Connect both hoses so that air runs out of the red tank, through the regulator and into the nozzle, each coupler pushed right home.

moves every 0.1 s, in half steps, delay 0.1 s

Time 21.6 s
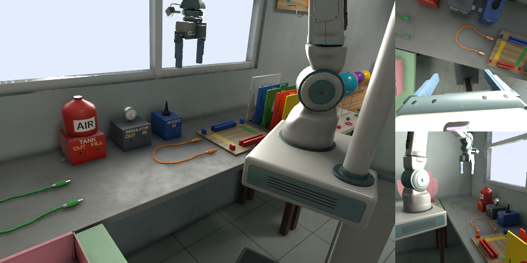C523 R494536479499600500552500585110e569446447

hold
B500500503
B500500511
B500500524
B500500538
R500500497 B500500549
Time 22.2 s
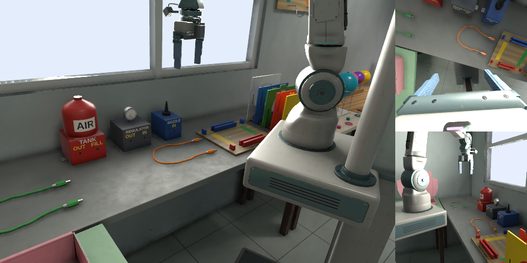C523 R492536475499600500549500587110e569445447

B500500558
B500500566
B500500573
B500500579
B500500583
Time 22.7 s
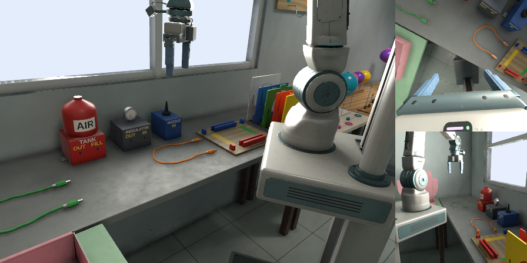C523 R485536450499600500528500596110e567445440

R500500497 B500500584
B500500584
R500500500 B500500581
B500500578
B500500571
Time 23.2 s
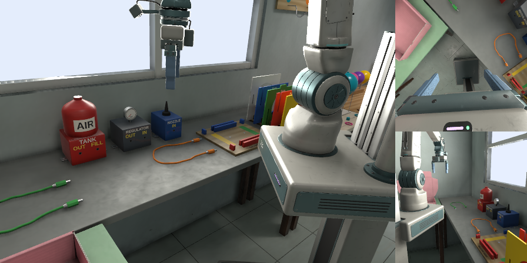C523 R485536417499600500499500600110e566446431

B500500564
B500500554
B500500544
R499500502 B500500533
B500500521
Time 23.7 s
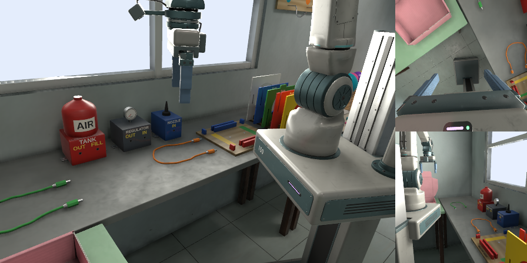C523 R491536395499600500479500598110e567446424

B501500509
R499500504 B509500505
B525500510
B541501518
B551501524
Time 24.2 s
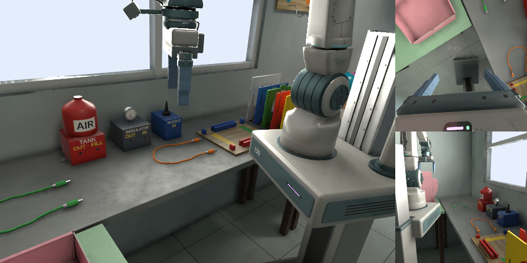C523 R487536390499600499475500597110e564445422

R498502496 B552501524
B545501520
R502498501 B531501515
hold
hold
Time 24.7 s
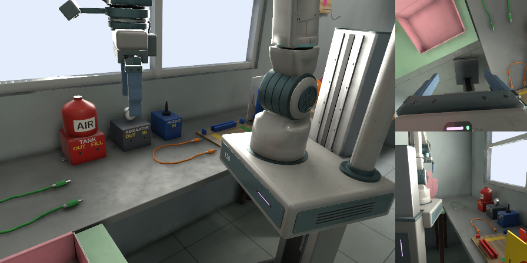C523 R469536375500600500468500595110e543446413

hold
hold
hold
hold
hold
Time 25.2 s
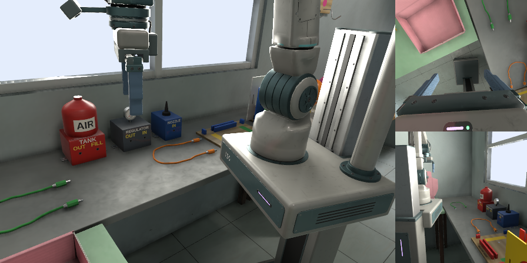C523 R470536376500600500468500595110e543445413

hold
R500502503500500500460
R506510525500502500460
R510522552500504500460
R515534581499512502462
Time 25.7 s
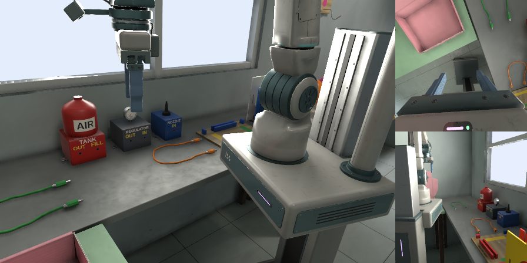C523 R470538379500600500469500595070e543445414

R520544600499524504500
R523550613499538507500
R521550614499550507500
R519550617501562508500
R518550619503572510500
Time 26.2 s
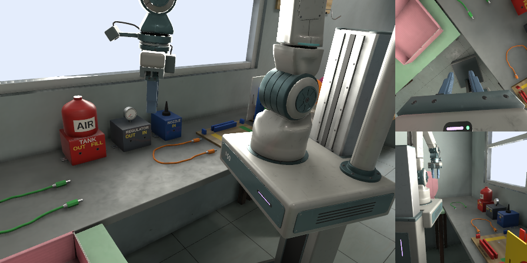C523 R475549406495600499499501600036e550444421

R516548621504576511500
R516548621506576512500
R516550621507574511500
R519552620508574509500
R521552621509574507500
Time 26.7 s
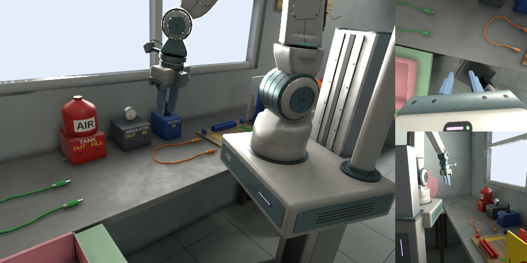C523 R480562436488599509561501579036e551444424

R522552620509574507500
R525552620511574506500
R526552621512574504500
R526552621513574503500
R528554619513574500500
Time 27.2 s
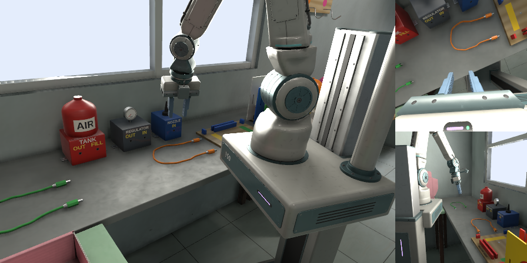C523 R486576467494597523597500525036e534447424

R532556617513574500500
R534558614514574498500
R535560613512574497500
R536564608512576494500
R536568606512574494500
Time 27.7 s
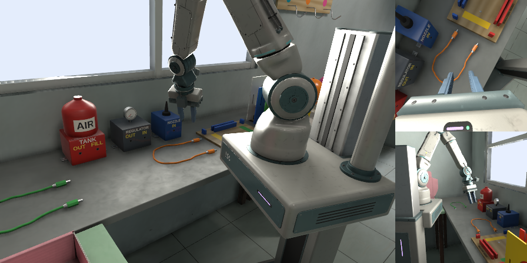C523 R495591496514594531592500460036e505460431

R533570603511570493500
R530572601508560493500
R527574598507550495500
R524574591504534498500
R522570582501522498500
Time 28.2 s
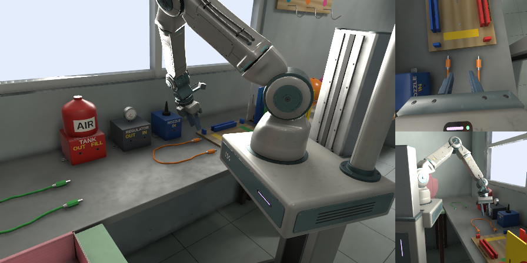C523 R503609522535591524557500418036e484485451

R518556563501510498500
R509540543
R504520521502500501500
hold
hold
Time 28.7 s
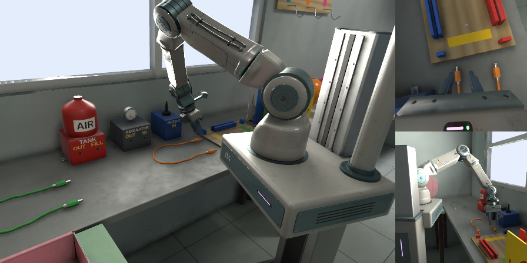C523 R507620535537590522551500414036e482500466

hold
hold
hold
R492516507500498500494
R486532512
R486542512500498500500
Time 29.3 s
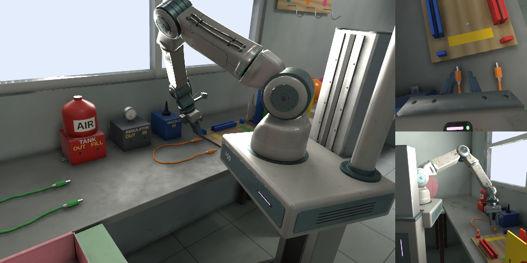C523 R506622535537590522552500414030e482501466

R489538507500498500500
R496532502
R499526502
R502516501
R500506500
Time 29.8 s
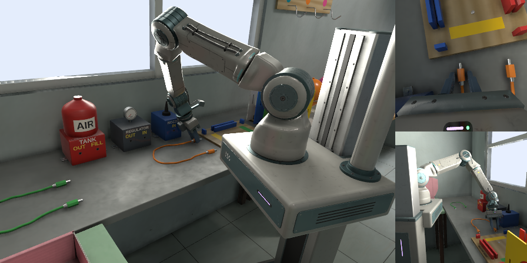C523 R504631537537590522552500415030e480509469

hold
hold
R500500500500500500470
hold
hold
hold
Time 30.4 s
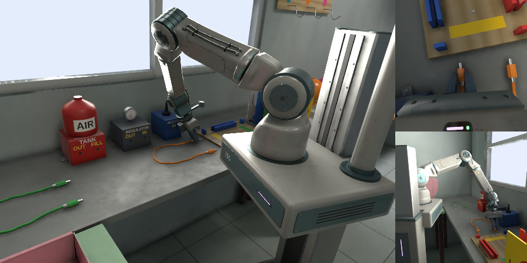C523 R504631537537590523552500415016e480510469

R498494499
R494476495
R486450489500496500500
R474422482500484500500
R464406474500472500500
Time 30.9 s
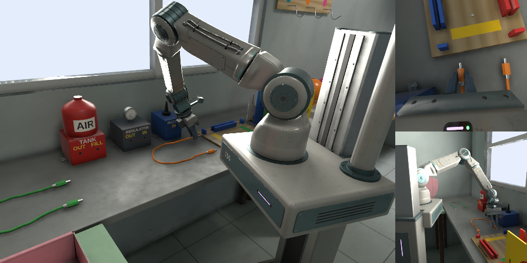C523 R502624535536590523554500416016e480506467

R455410467500458500500
R449426462498448499500
R441446458498444499500
R435460453498444499500
R430474449500444500500
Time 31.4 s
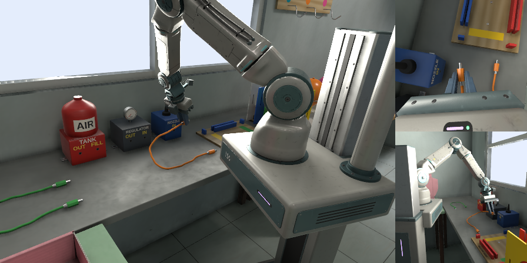C523 R489605526524590536584500445016e484486451

R427486447499442502500
R427494447499442502500
R427496447500442500500
R426496446500442500500
R427496447497444500500
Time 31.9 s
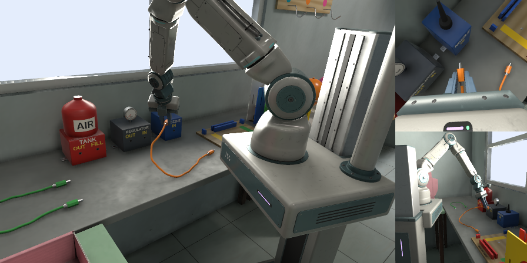C523 R470602513503590543600500494016e486478441

R426498449497444500500
R427504450499444502500
R426522451500442500500
R430544459500444500500
R443572478497454500500
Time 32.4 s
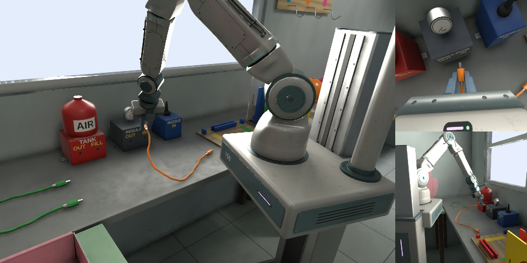C523 R451605500482590539590499543016e488476439

R461588494497466500500
R479576504499482502500
R491554505
R498526503
R500510503500500500500
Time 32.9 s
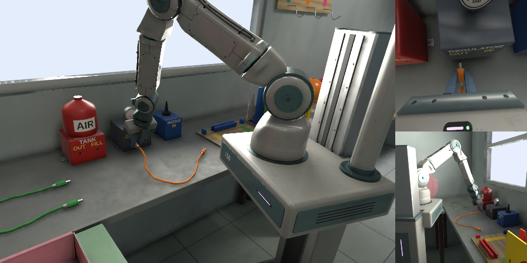C523 R444622499474591533579500561016e480489447

hold
hold
R500498500
hold
hold
R502498501
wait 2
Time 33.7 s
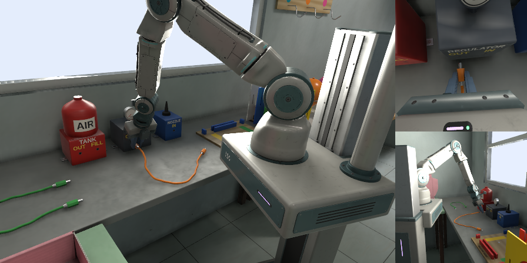C523 R444622499474591533579500561016e480490447

hold
R496498505500498500500
R493498509498496499500
R491498511498496499500
R493500509
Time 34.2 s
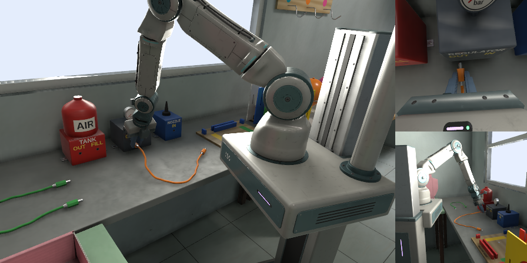C523 R443622500474591533578500562016e480490449

R490500510
R490500513
R489500514
R488500516
R481500523
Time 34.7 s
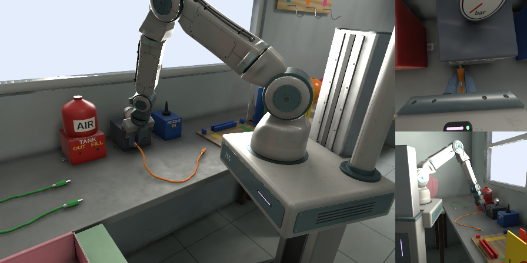C523 R441622503475591532578500562016e481491452

R473500530
R473500530
R470500535
R470500535
R474500533
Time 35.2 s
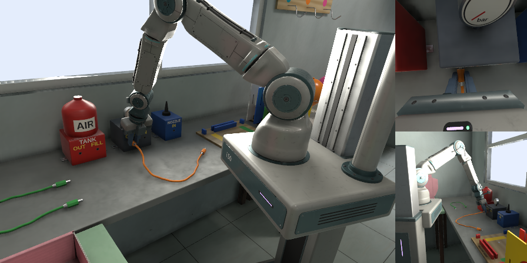C523 R440622505478593530578499563016e483492457

R485500519
R495500506
R500500500
R504500495
R505500494
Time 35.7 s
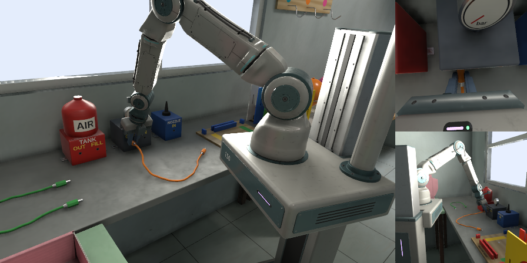C523 R439622506474591532578500563016e482492456

hold
R505498494
hold
R501498498500500500500 B500500500
hold
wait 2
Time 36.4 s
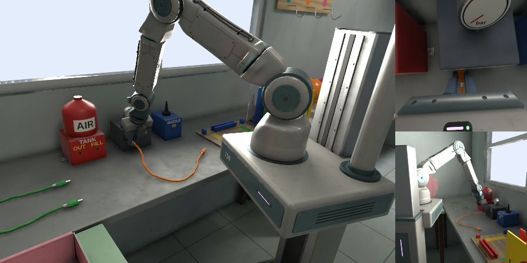C523 R439622505474591533578500563016e481492455

R500500500
hold
hold
hold
R500500500500500500520
hold
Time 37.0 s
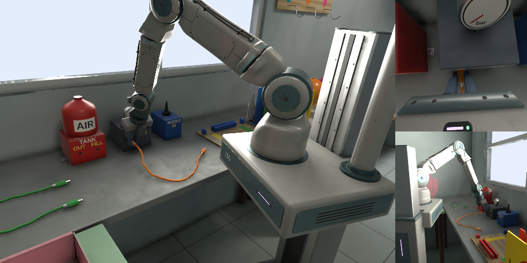C523 R439622505474591533578500563019e481492455

hold
R508486496
R520462488
R548450487500508500500
R586456495500520500500
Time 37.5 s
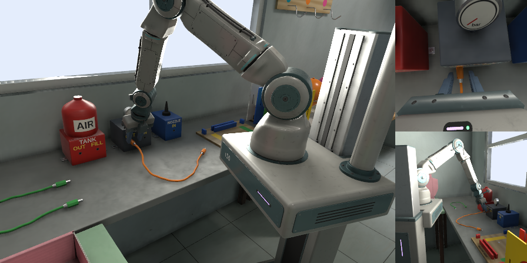C523 R441617504474591533578500562036e483488453

R616474506500538500500
R631488515501554498500
R634500518501564498500
R635504521503568500500
R636506522503570500500
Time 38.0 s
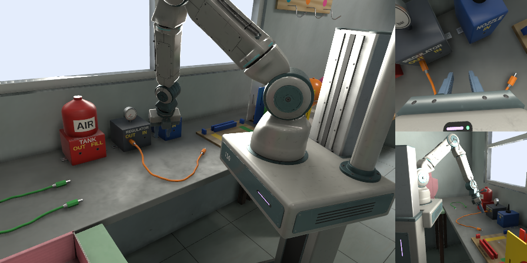C523 R472613506489591541597500525036e487480447

R634510518501570498500
R628520516500562500500
R618532515500550500500
R595536512501534498500
R566532507
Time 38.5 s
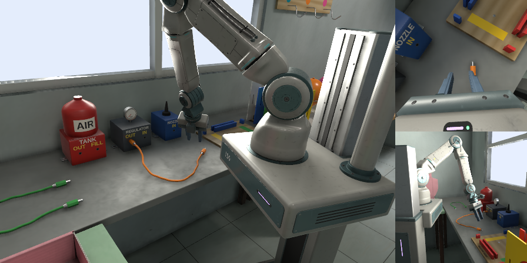C523 R505618511511591541596500473036e486484452

R534522502500504500500
R514510501
hold
hold
hold
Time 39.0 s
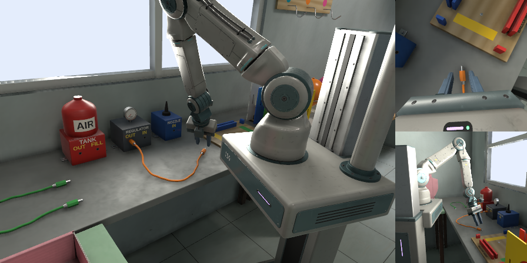C523 R511622511513590541595500469036e486488459

hold
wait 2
R501516496500500500494
R502532494
R502538494e476540504
R502532497e479536504
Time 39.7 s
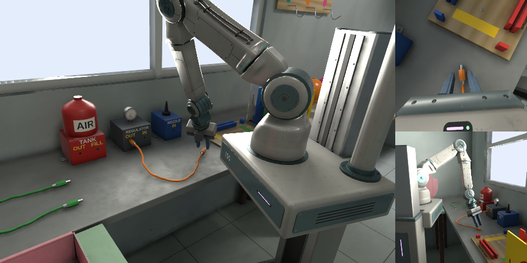C523 R511626511513590541595500469030e485491460

R502526497e485530506
R501522498e491522508
R500514500e496514505
Re499504502
R500500500
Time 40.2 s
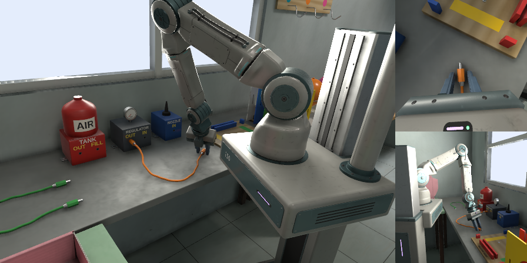C523 R511632510513590541595500469030e481498461

hold
R500500500501500498470
hold
hold
hold
R499496502
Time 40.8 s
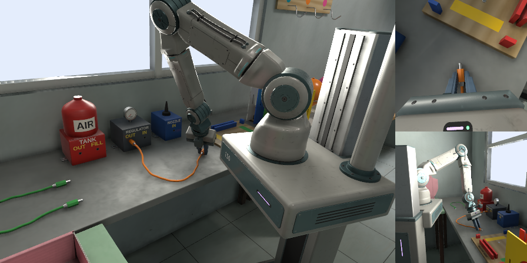C523 R511632510514590541595500469016e480498460

R488482508
R479466517500494500500
R473464522497482500500
R470472522499470502500
R471482523500464500500
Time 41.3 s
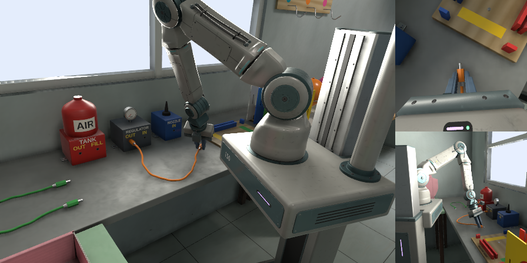C523 R508626513512590541597500474016e483493460

R473488522500460500500
R473490522500460500500
R474492520499460502500
R472494519499462502500
R472494519500462500500
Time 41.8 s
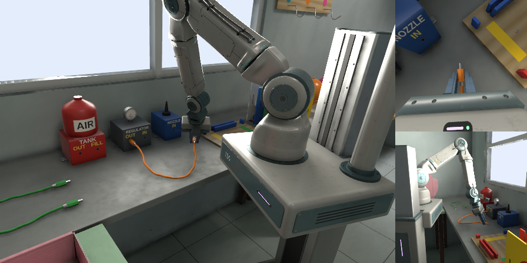C523 R501623519497590543600500508016e489488464

R473496522500460500500
R473496522500460500500
R475498521497460500500
R473496522497462500500
R471498523500464500500
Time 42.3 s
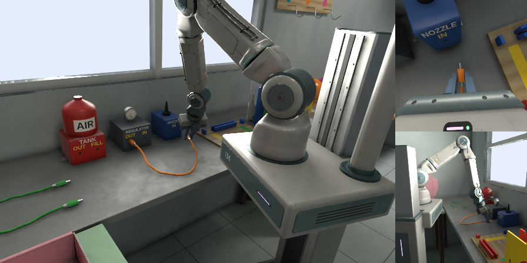C523 R494622524483591539591499542016e495487472

R469500526500466500500
R469504526500478500500
R473504527499490502500
R483504515499496502500
R495502506500498500500
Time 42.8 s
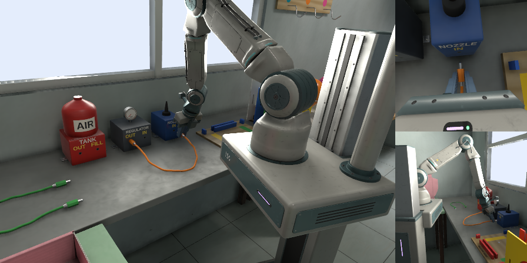C523 R486622531474591533579500562016e502487480

hold
hold
R497498507
R493498512500502500500
R490498515
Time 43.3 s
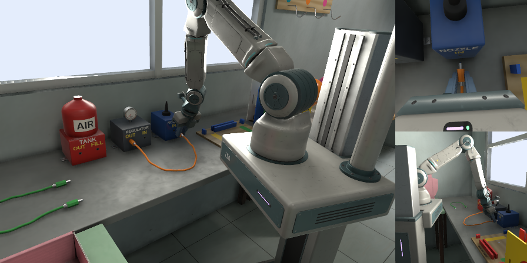C523 R485622532474591533578500562016e503487481

R489500514
R489500514
R489500514
R489500514
R486498517
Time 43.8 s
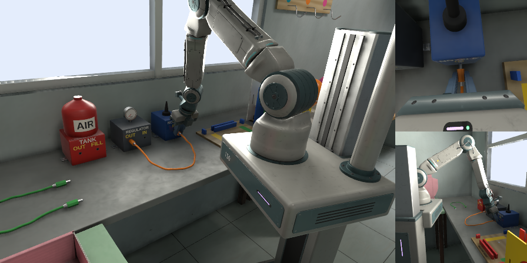C523 R483622536474591533579500561016e505488483

R481500523
R476500530
R475500531
R471502536
R471500536
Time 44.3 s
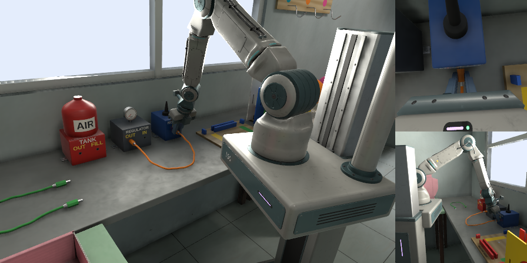C523 R481622538476592532579499562016e509489486

R476500530
R484500520
R491500511
R498500503
R501498498
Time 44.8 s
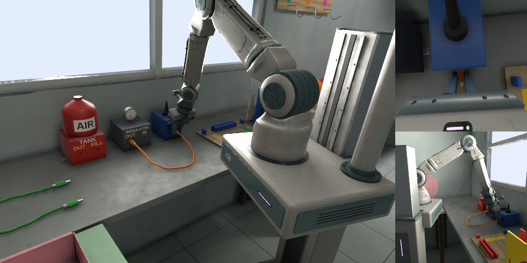C523 R481622539476592532579500562016e509489486

R502498497
hold
hold
R501498498500500500500
hold
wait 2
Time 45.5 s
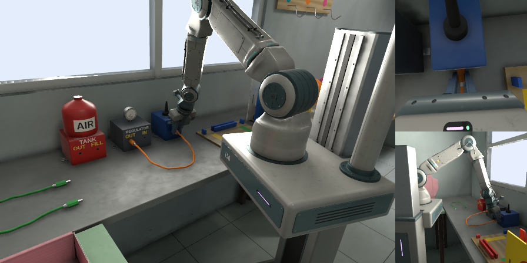C523 R481622539475591533579500562016e507489485

R500500500
hold
hold
hold
R500500500500500500520
hold
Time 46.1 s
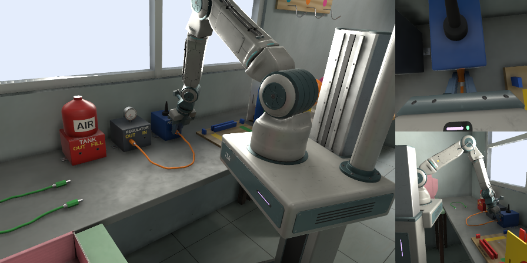C523 R481622539475591533579500562019e507489485

hold
hold
R502496497
R512482484
R523466465
R527450440500504500500
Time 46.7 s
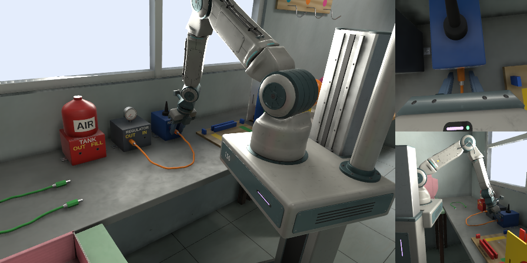C523 R481621537475591533579500562036e507487484

R520446421500508500500
R498458406501516498500
R475474400501524498500
R456490401501532498500
R448498408500538500500
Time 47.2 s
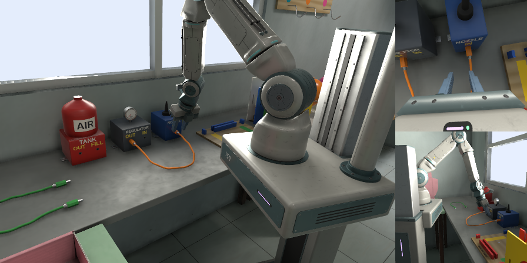C523 R483610517478591536585499553036e500476464

R447502412500540500500
R449502413500540500500
R449500413501540498500
R449500413501540498500
R447502412502540501500
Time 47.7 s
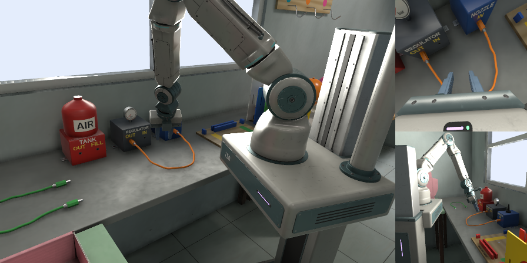C523 R470610494492591541598500521036e485478433

R449502413502540501500
R449502413500538500500
R447500412501538498500e493534403
R450502412501540498500e497538411
R450502412502540501500e498540419
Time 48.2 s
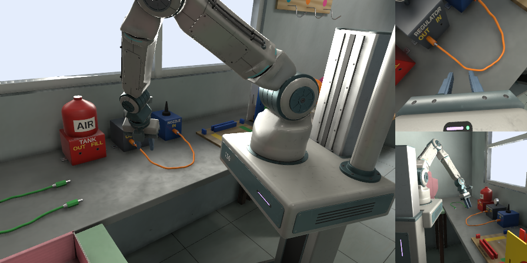C523 R457611471506591542599500486036e480486403

R449502410502540501500e499542430
R447502412500540500500e499542440
R449504410500540500500e497544449
R447504412500540500500
R445506412500540500500
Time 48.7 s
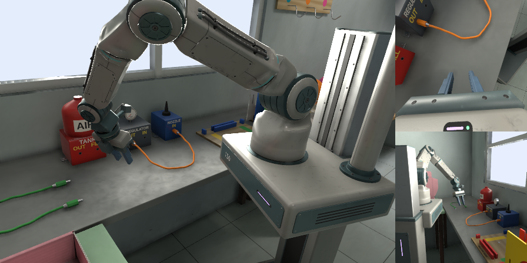C523 R443611448521590537587500452036e480497386

R438514417500538500500
R427524421500534500500
R421532429500530500500
R418538439500522500500
R423538452500514500500
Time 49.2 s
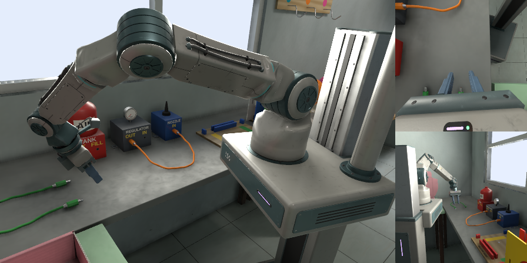C523 R426615427532590529568500426036e475513382

R441532465
R461522479499502502500
R480512489
hold
R499500502
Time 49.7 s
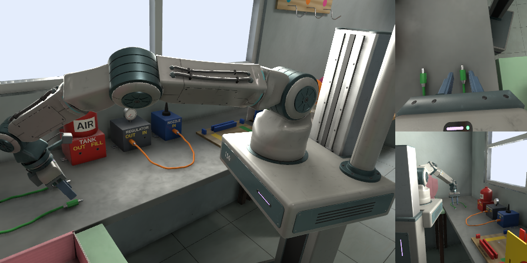C523 R413622418534590527563500422036e469528386

hold
hold
R500502500500500500494
R502514497
R505528494
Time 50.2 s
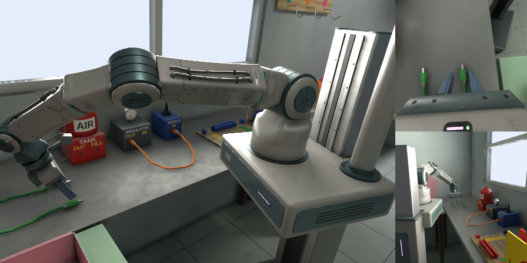C523 R413622418534590527563500422036e469528387

R504534495
R502530497
R500526500499500502500
R500520500
R500514500
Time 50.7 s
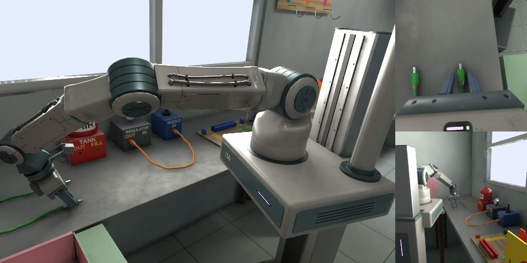C523 R413630417533591527563500422030e469533387

hold
hold
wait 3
R500498500500500500470
hold
hold
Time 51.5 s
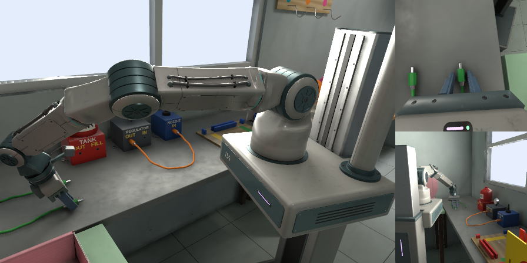C523 R413631417533591526563500422030e468534387

hold
R504490508
R511474522
R523452542500494500500
R533436562500484500500
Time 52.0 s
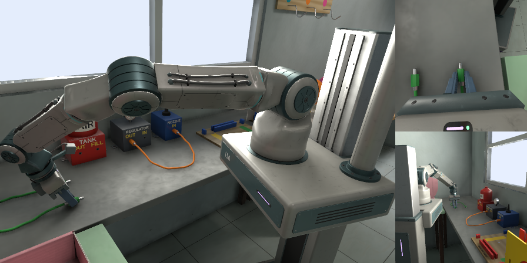C523 R414629419533591526563500422016e469531387

R543434578500470500500
R547446589500456500500
R549464593501448498500
R549478593501444498500
R549490593500444500500
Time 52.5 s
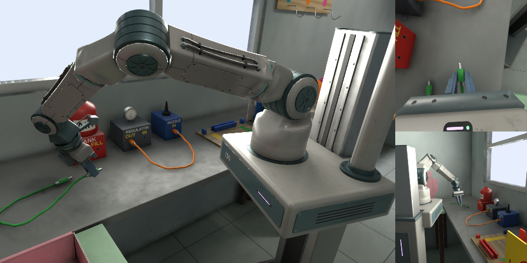C523 R425615439524591535583500444016e474510386

R549496593500444500500
R550498594500444500500
R549500593500442500500
R549498593500442500500
R549500593500444500500
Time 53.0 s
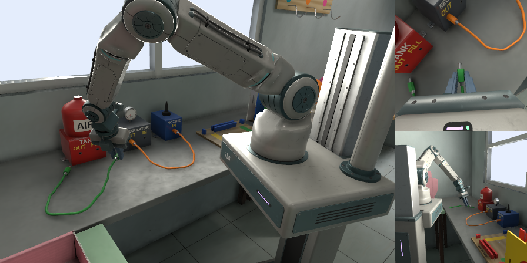C523 R438614463504591542600500491016e476495397

R549500593498444499500
R549500593498444499500
R549500596497444500500
R549502596499446502500
R545510595499454502500
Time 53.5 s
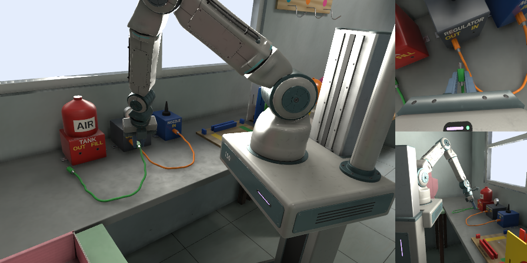C523 R450614487483591539592500540016e480483429

R534524591500468500500
R521534576500482500500
R505538548500492500500
R497528523
hold
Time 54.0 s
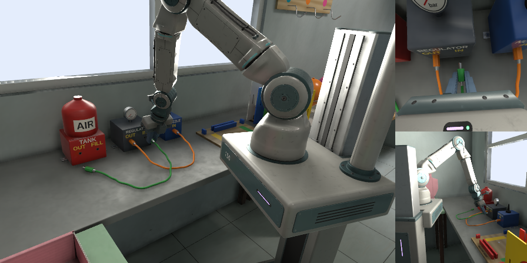C523 R458620508474591533578500562016e487486458

R499502502500500500500
hold
hold
R495500506
R490498513498502499500
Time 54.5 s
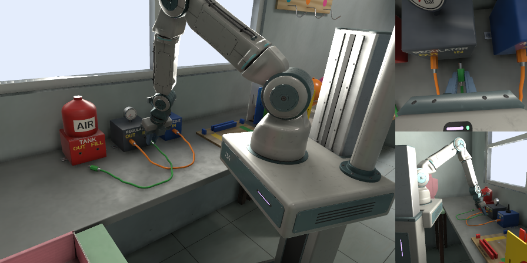C523 R457622508473591533578500563016e486488459

R488498516
R488498516
R489500514
R489500514
R488500516
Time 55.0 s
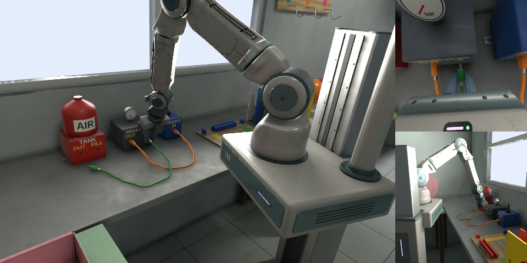C523 R454622512474591533579500562016e487488462

R485500519
R481500523
R478500528
R474500533
R471500536
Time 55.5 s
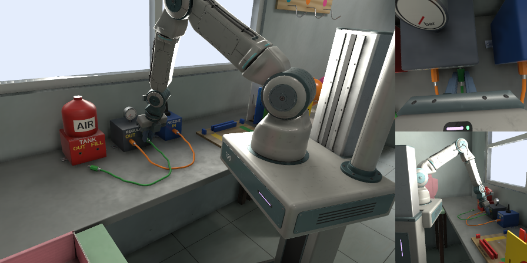C523 R452622514476592531579500562016e489489466

R475500531
R476502530
R483502522
R493502512
R498502506
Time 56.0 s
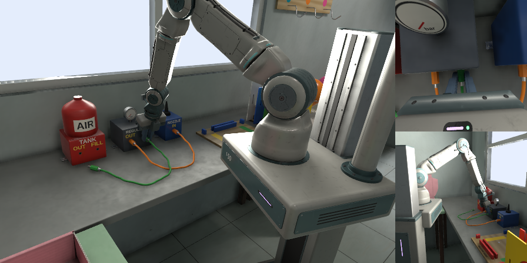C523 R452622515477592530578500562016e490490467

R502502501
R503502500
R501500498
hold
hold
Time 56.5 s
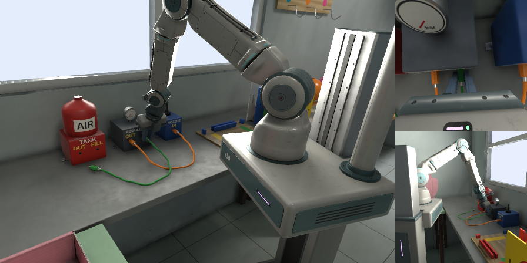C523 R451622515474591533578500562016e488489465

R503502500500500500520
hold
R501500498
hold
R501488496
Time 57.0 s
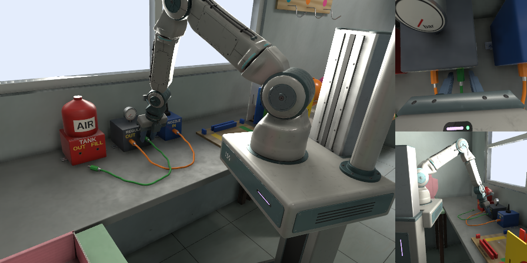C523 R452622515474591532578500562036e488490465

R506468487
R495454465502498501500
R470454438502490501500
R444470419500480500500
R428488414500472500500
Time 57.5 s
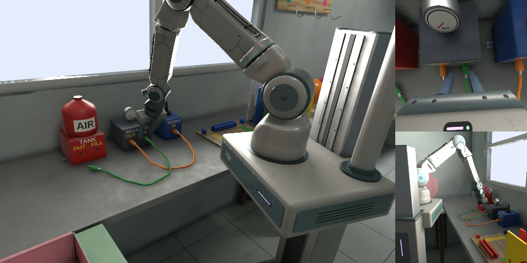C523 R450614508472591532577500564036e489483458

R419500415500466500500
R416504413502462501500
R416508413502462501500
R418514414502462501500
R422522418499464502500
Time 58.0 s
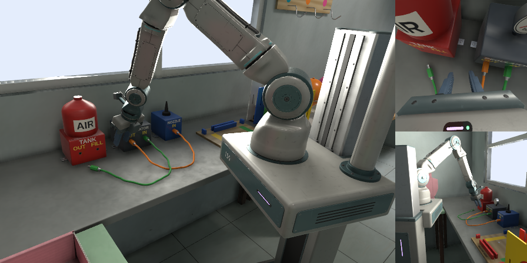C523 R430613486464590524555500584036e484483448

R429532425499470502500
R445536441500480500500
R460534458
R477522477
R492508491
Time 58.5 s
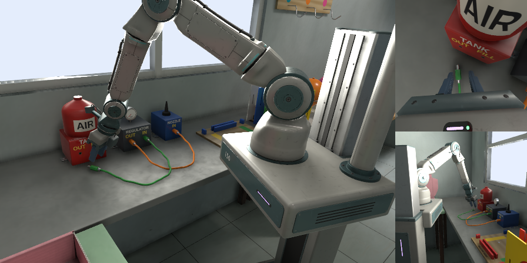C523 R413621469460590515535500594036e477492443

hold
hold
hold
hold
R504514501499498502494
R506528499
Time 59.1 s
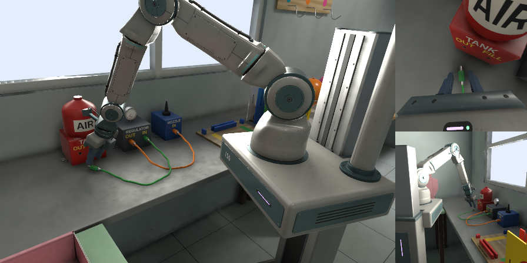C523 R412622468460590515535500594036e476493442

R506536499
R501530498
R503524500
R502520501
R502514501
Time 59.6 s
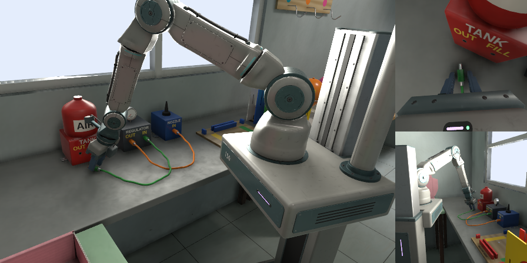C523 R413629467459590515534500594030e473498442

hold
hold
hold
R500500500500500500470
hold
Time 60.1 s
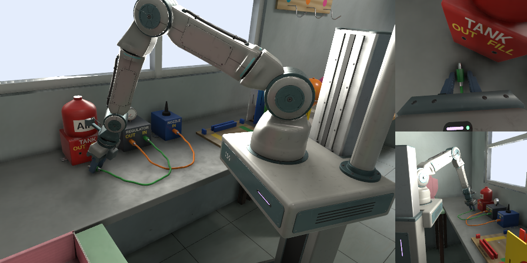C523 R413631468459590515534500594030e473500442

hold
hold
R497492498500502500500
R492478494500506500500
R488472493500512500500
R489476494500524500500
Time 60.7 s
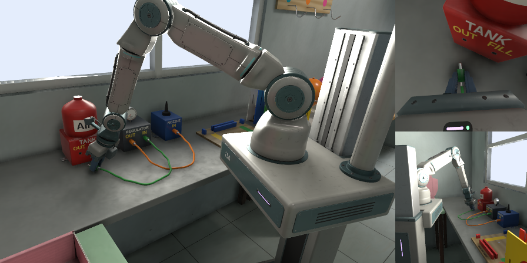C523 R413629467459590515536501593016e473499441

R493482497501532498500
R491484498501536498500
R490486500501536498500
R489488501501536498500
R487488500500534500500
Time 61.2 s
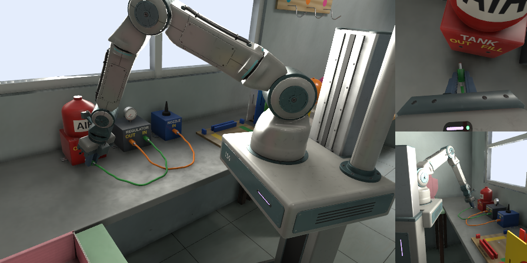C523 R410624466465590525559500581016e472497429

R487490500500532500500e495512465
R486492504500526500500e495514478
R481496508501518498500e493514492
R482498506e494512498
R490500503500504500500
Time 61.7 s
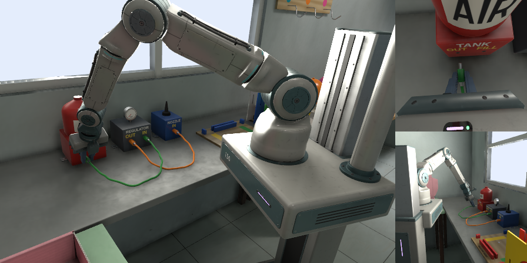C523 R406622467473590533577500564016e470500421

hold
hold
hold
R495500506
R490498513498500499500
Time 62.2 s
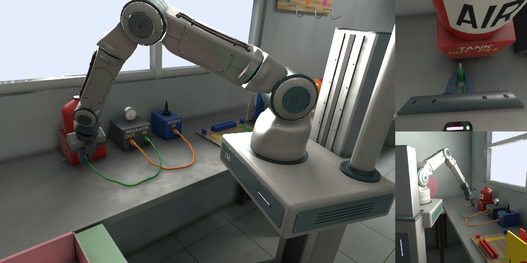C523 R405622467474590534578500562016e470501421

R488500516
R488500516
R489500514
R490500513
R489500514
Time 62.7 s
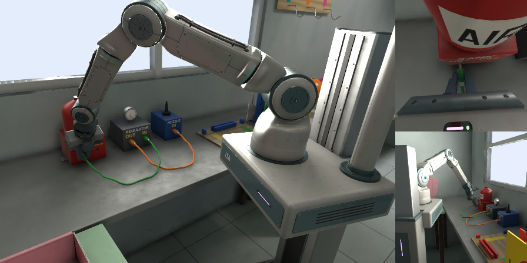C523 R402622471474591533578500562016e469503425

R486500517
R481502523
R478502528
R475502531
R473502537
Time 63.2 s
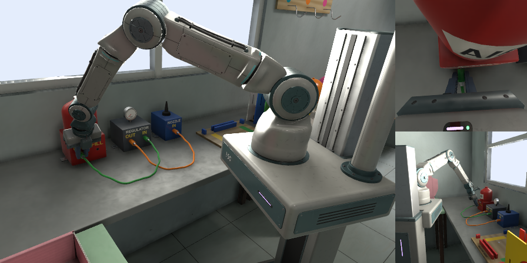C523 R400622474476591532578499562016e468505428

R477502533
hold
R484500520
R493500512
R498500506
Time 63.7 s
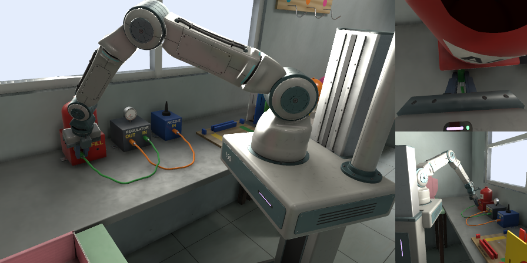C523 R400622474476592531578499562016e468506430

R503500502
R502500501
R502500501
R502500501
R503500500502500501500
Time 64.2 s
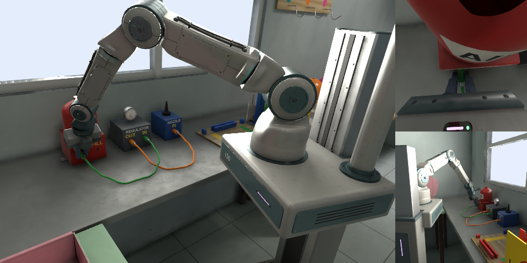C523 R400622474474591532578500562016e468505429

hold
hold
R503500500501500498534
hold
hold
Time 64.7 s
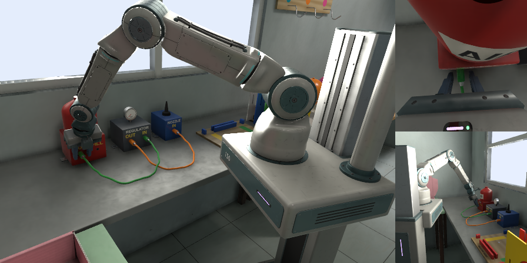C523 R400622474474591532578500563050e469504428

hold
R500496500
R505480497499500502500
R510460490
R520438478
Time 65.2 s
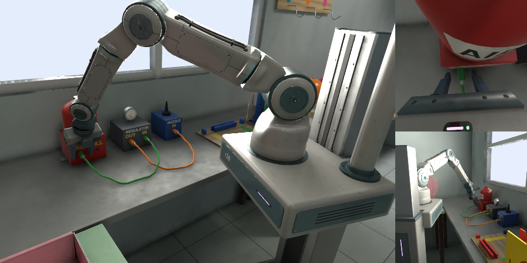C523 R400620473473591532578500563050e469503428

R529424464
R536416455
R541418448
R541426448
R537436453
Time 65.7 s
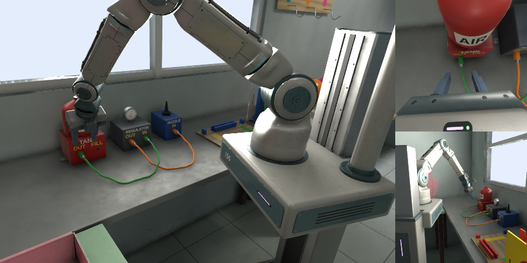C523 R409600463473591532578501563050e479485420

R529452464
R520468475
R510484487
hold
hold
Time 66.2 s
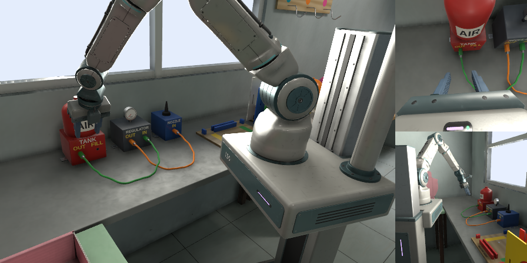C523 R415591455473591532578501563050e487475413

hold
hold
hold
hold
hold
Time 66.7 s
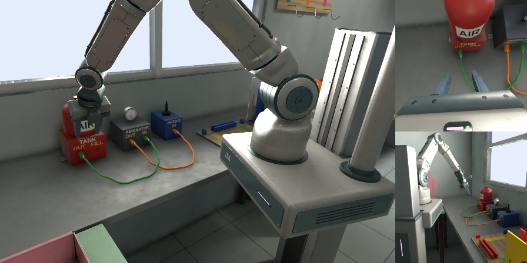C523 R415591456473591532578500563050e487475413

hold
hold
hold
hold
hold
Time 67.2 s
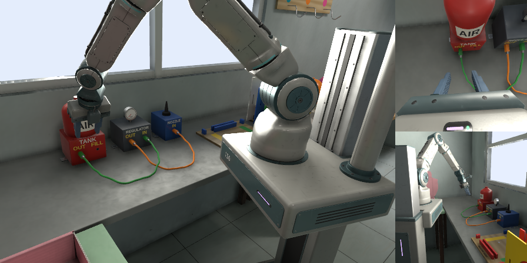C523 R415591456473591532578500563050e487475413

done
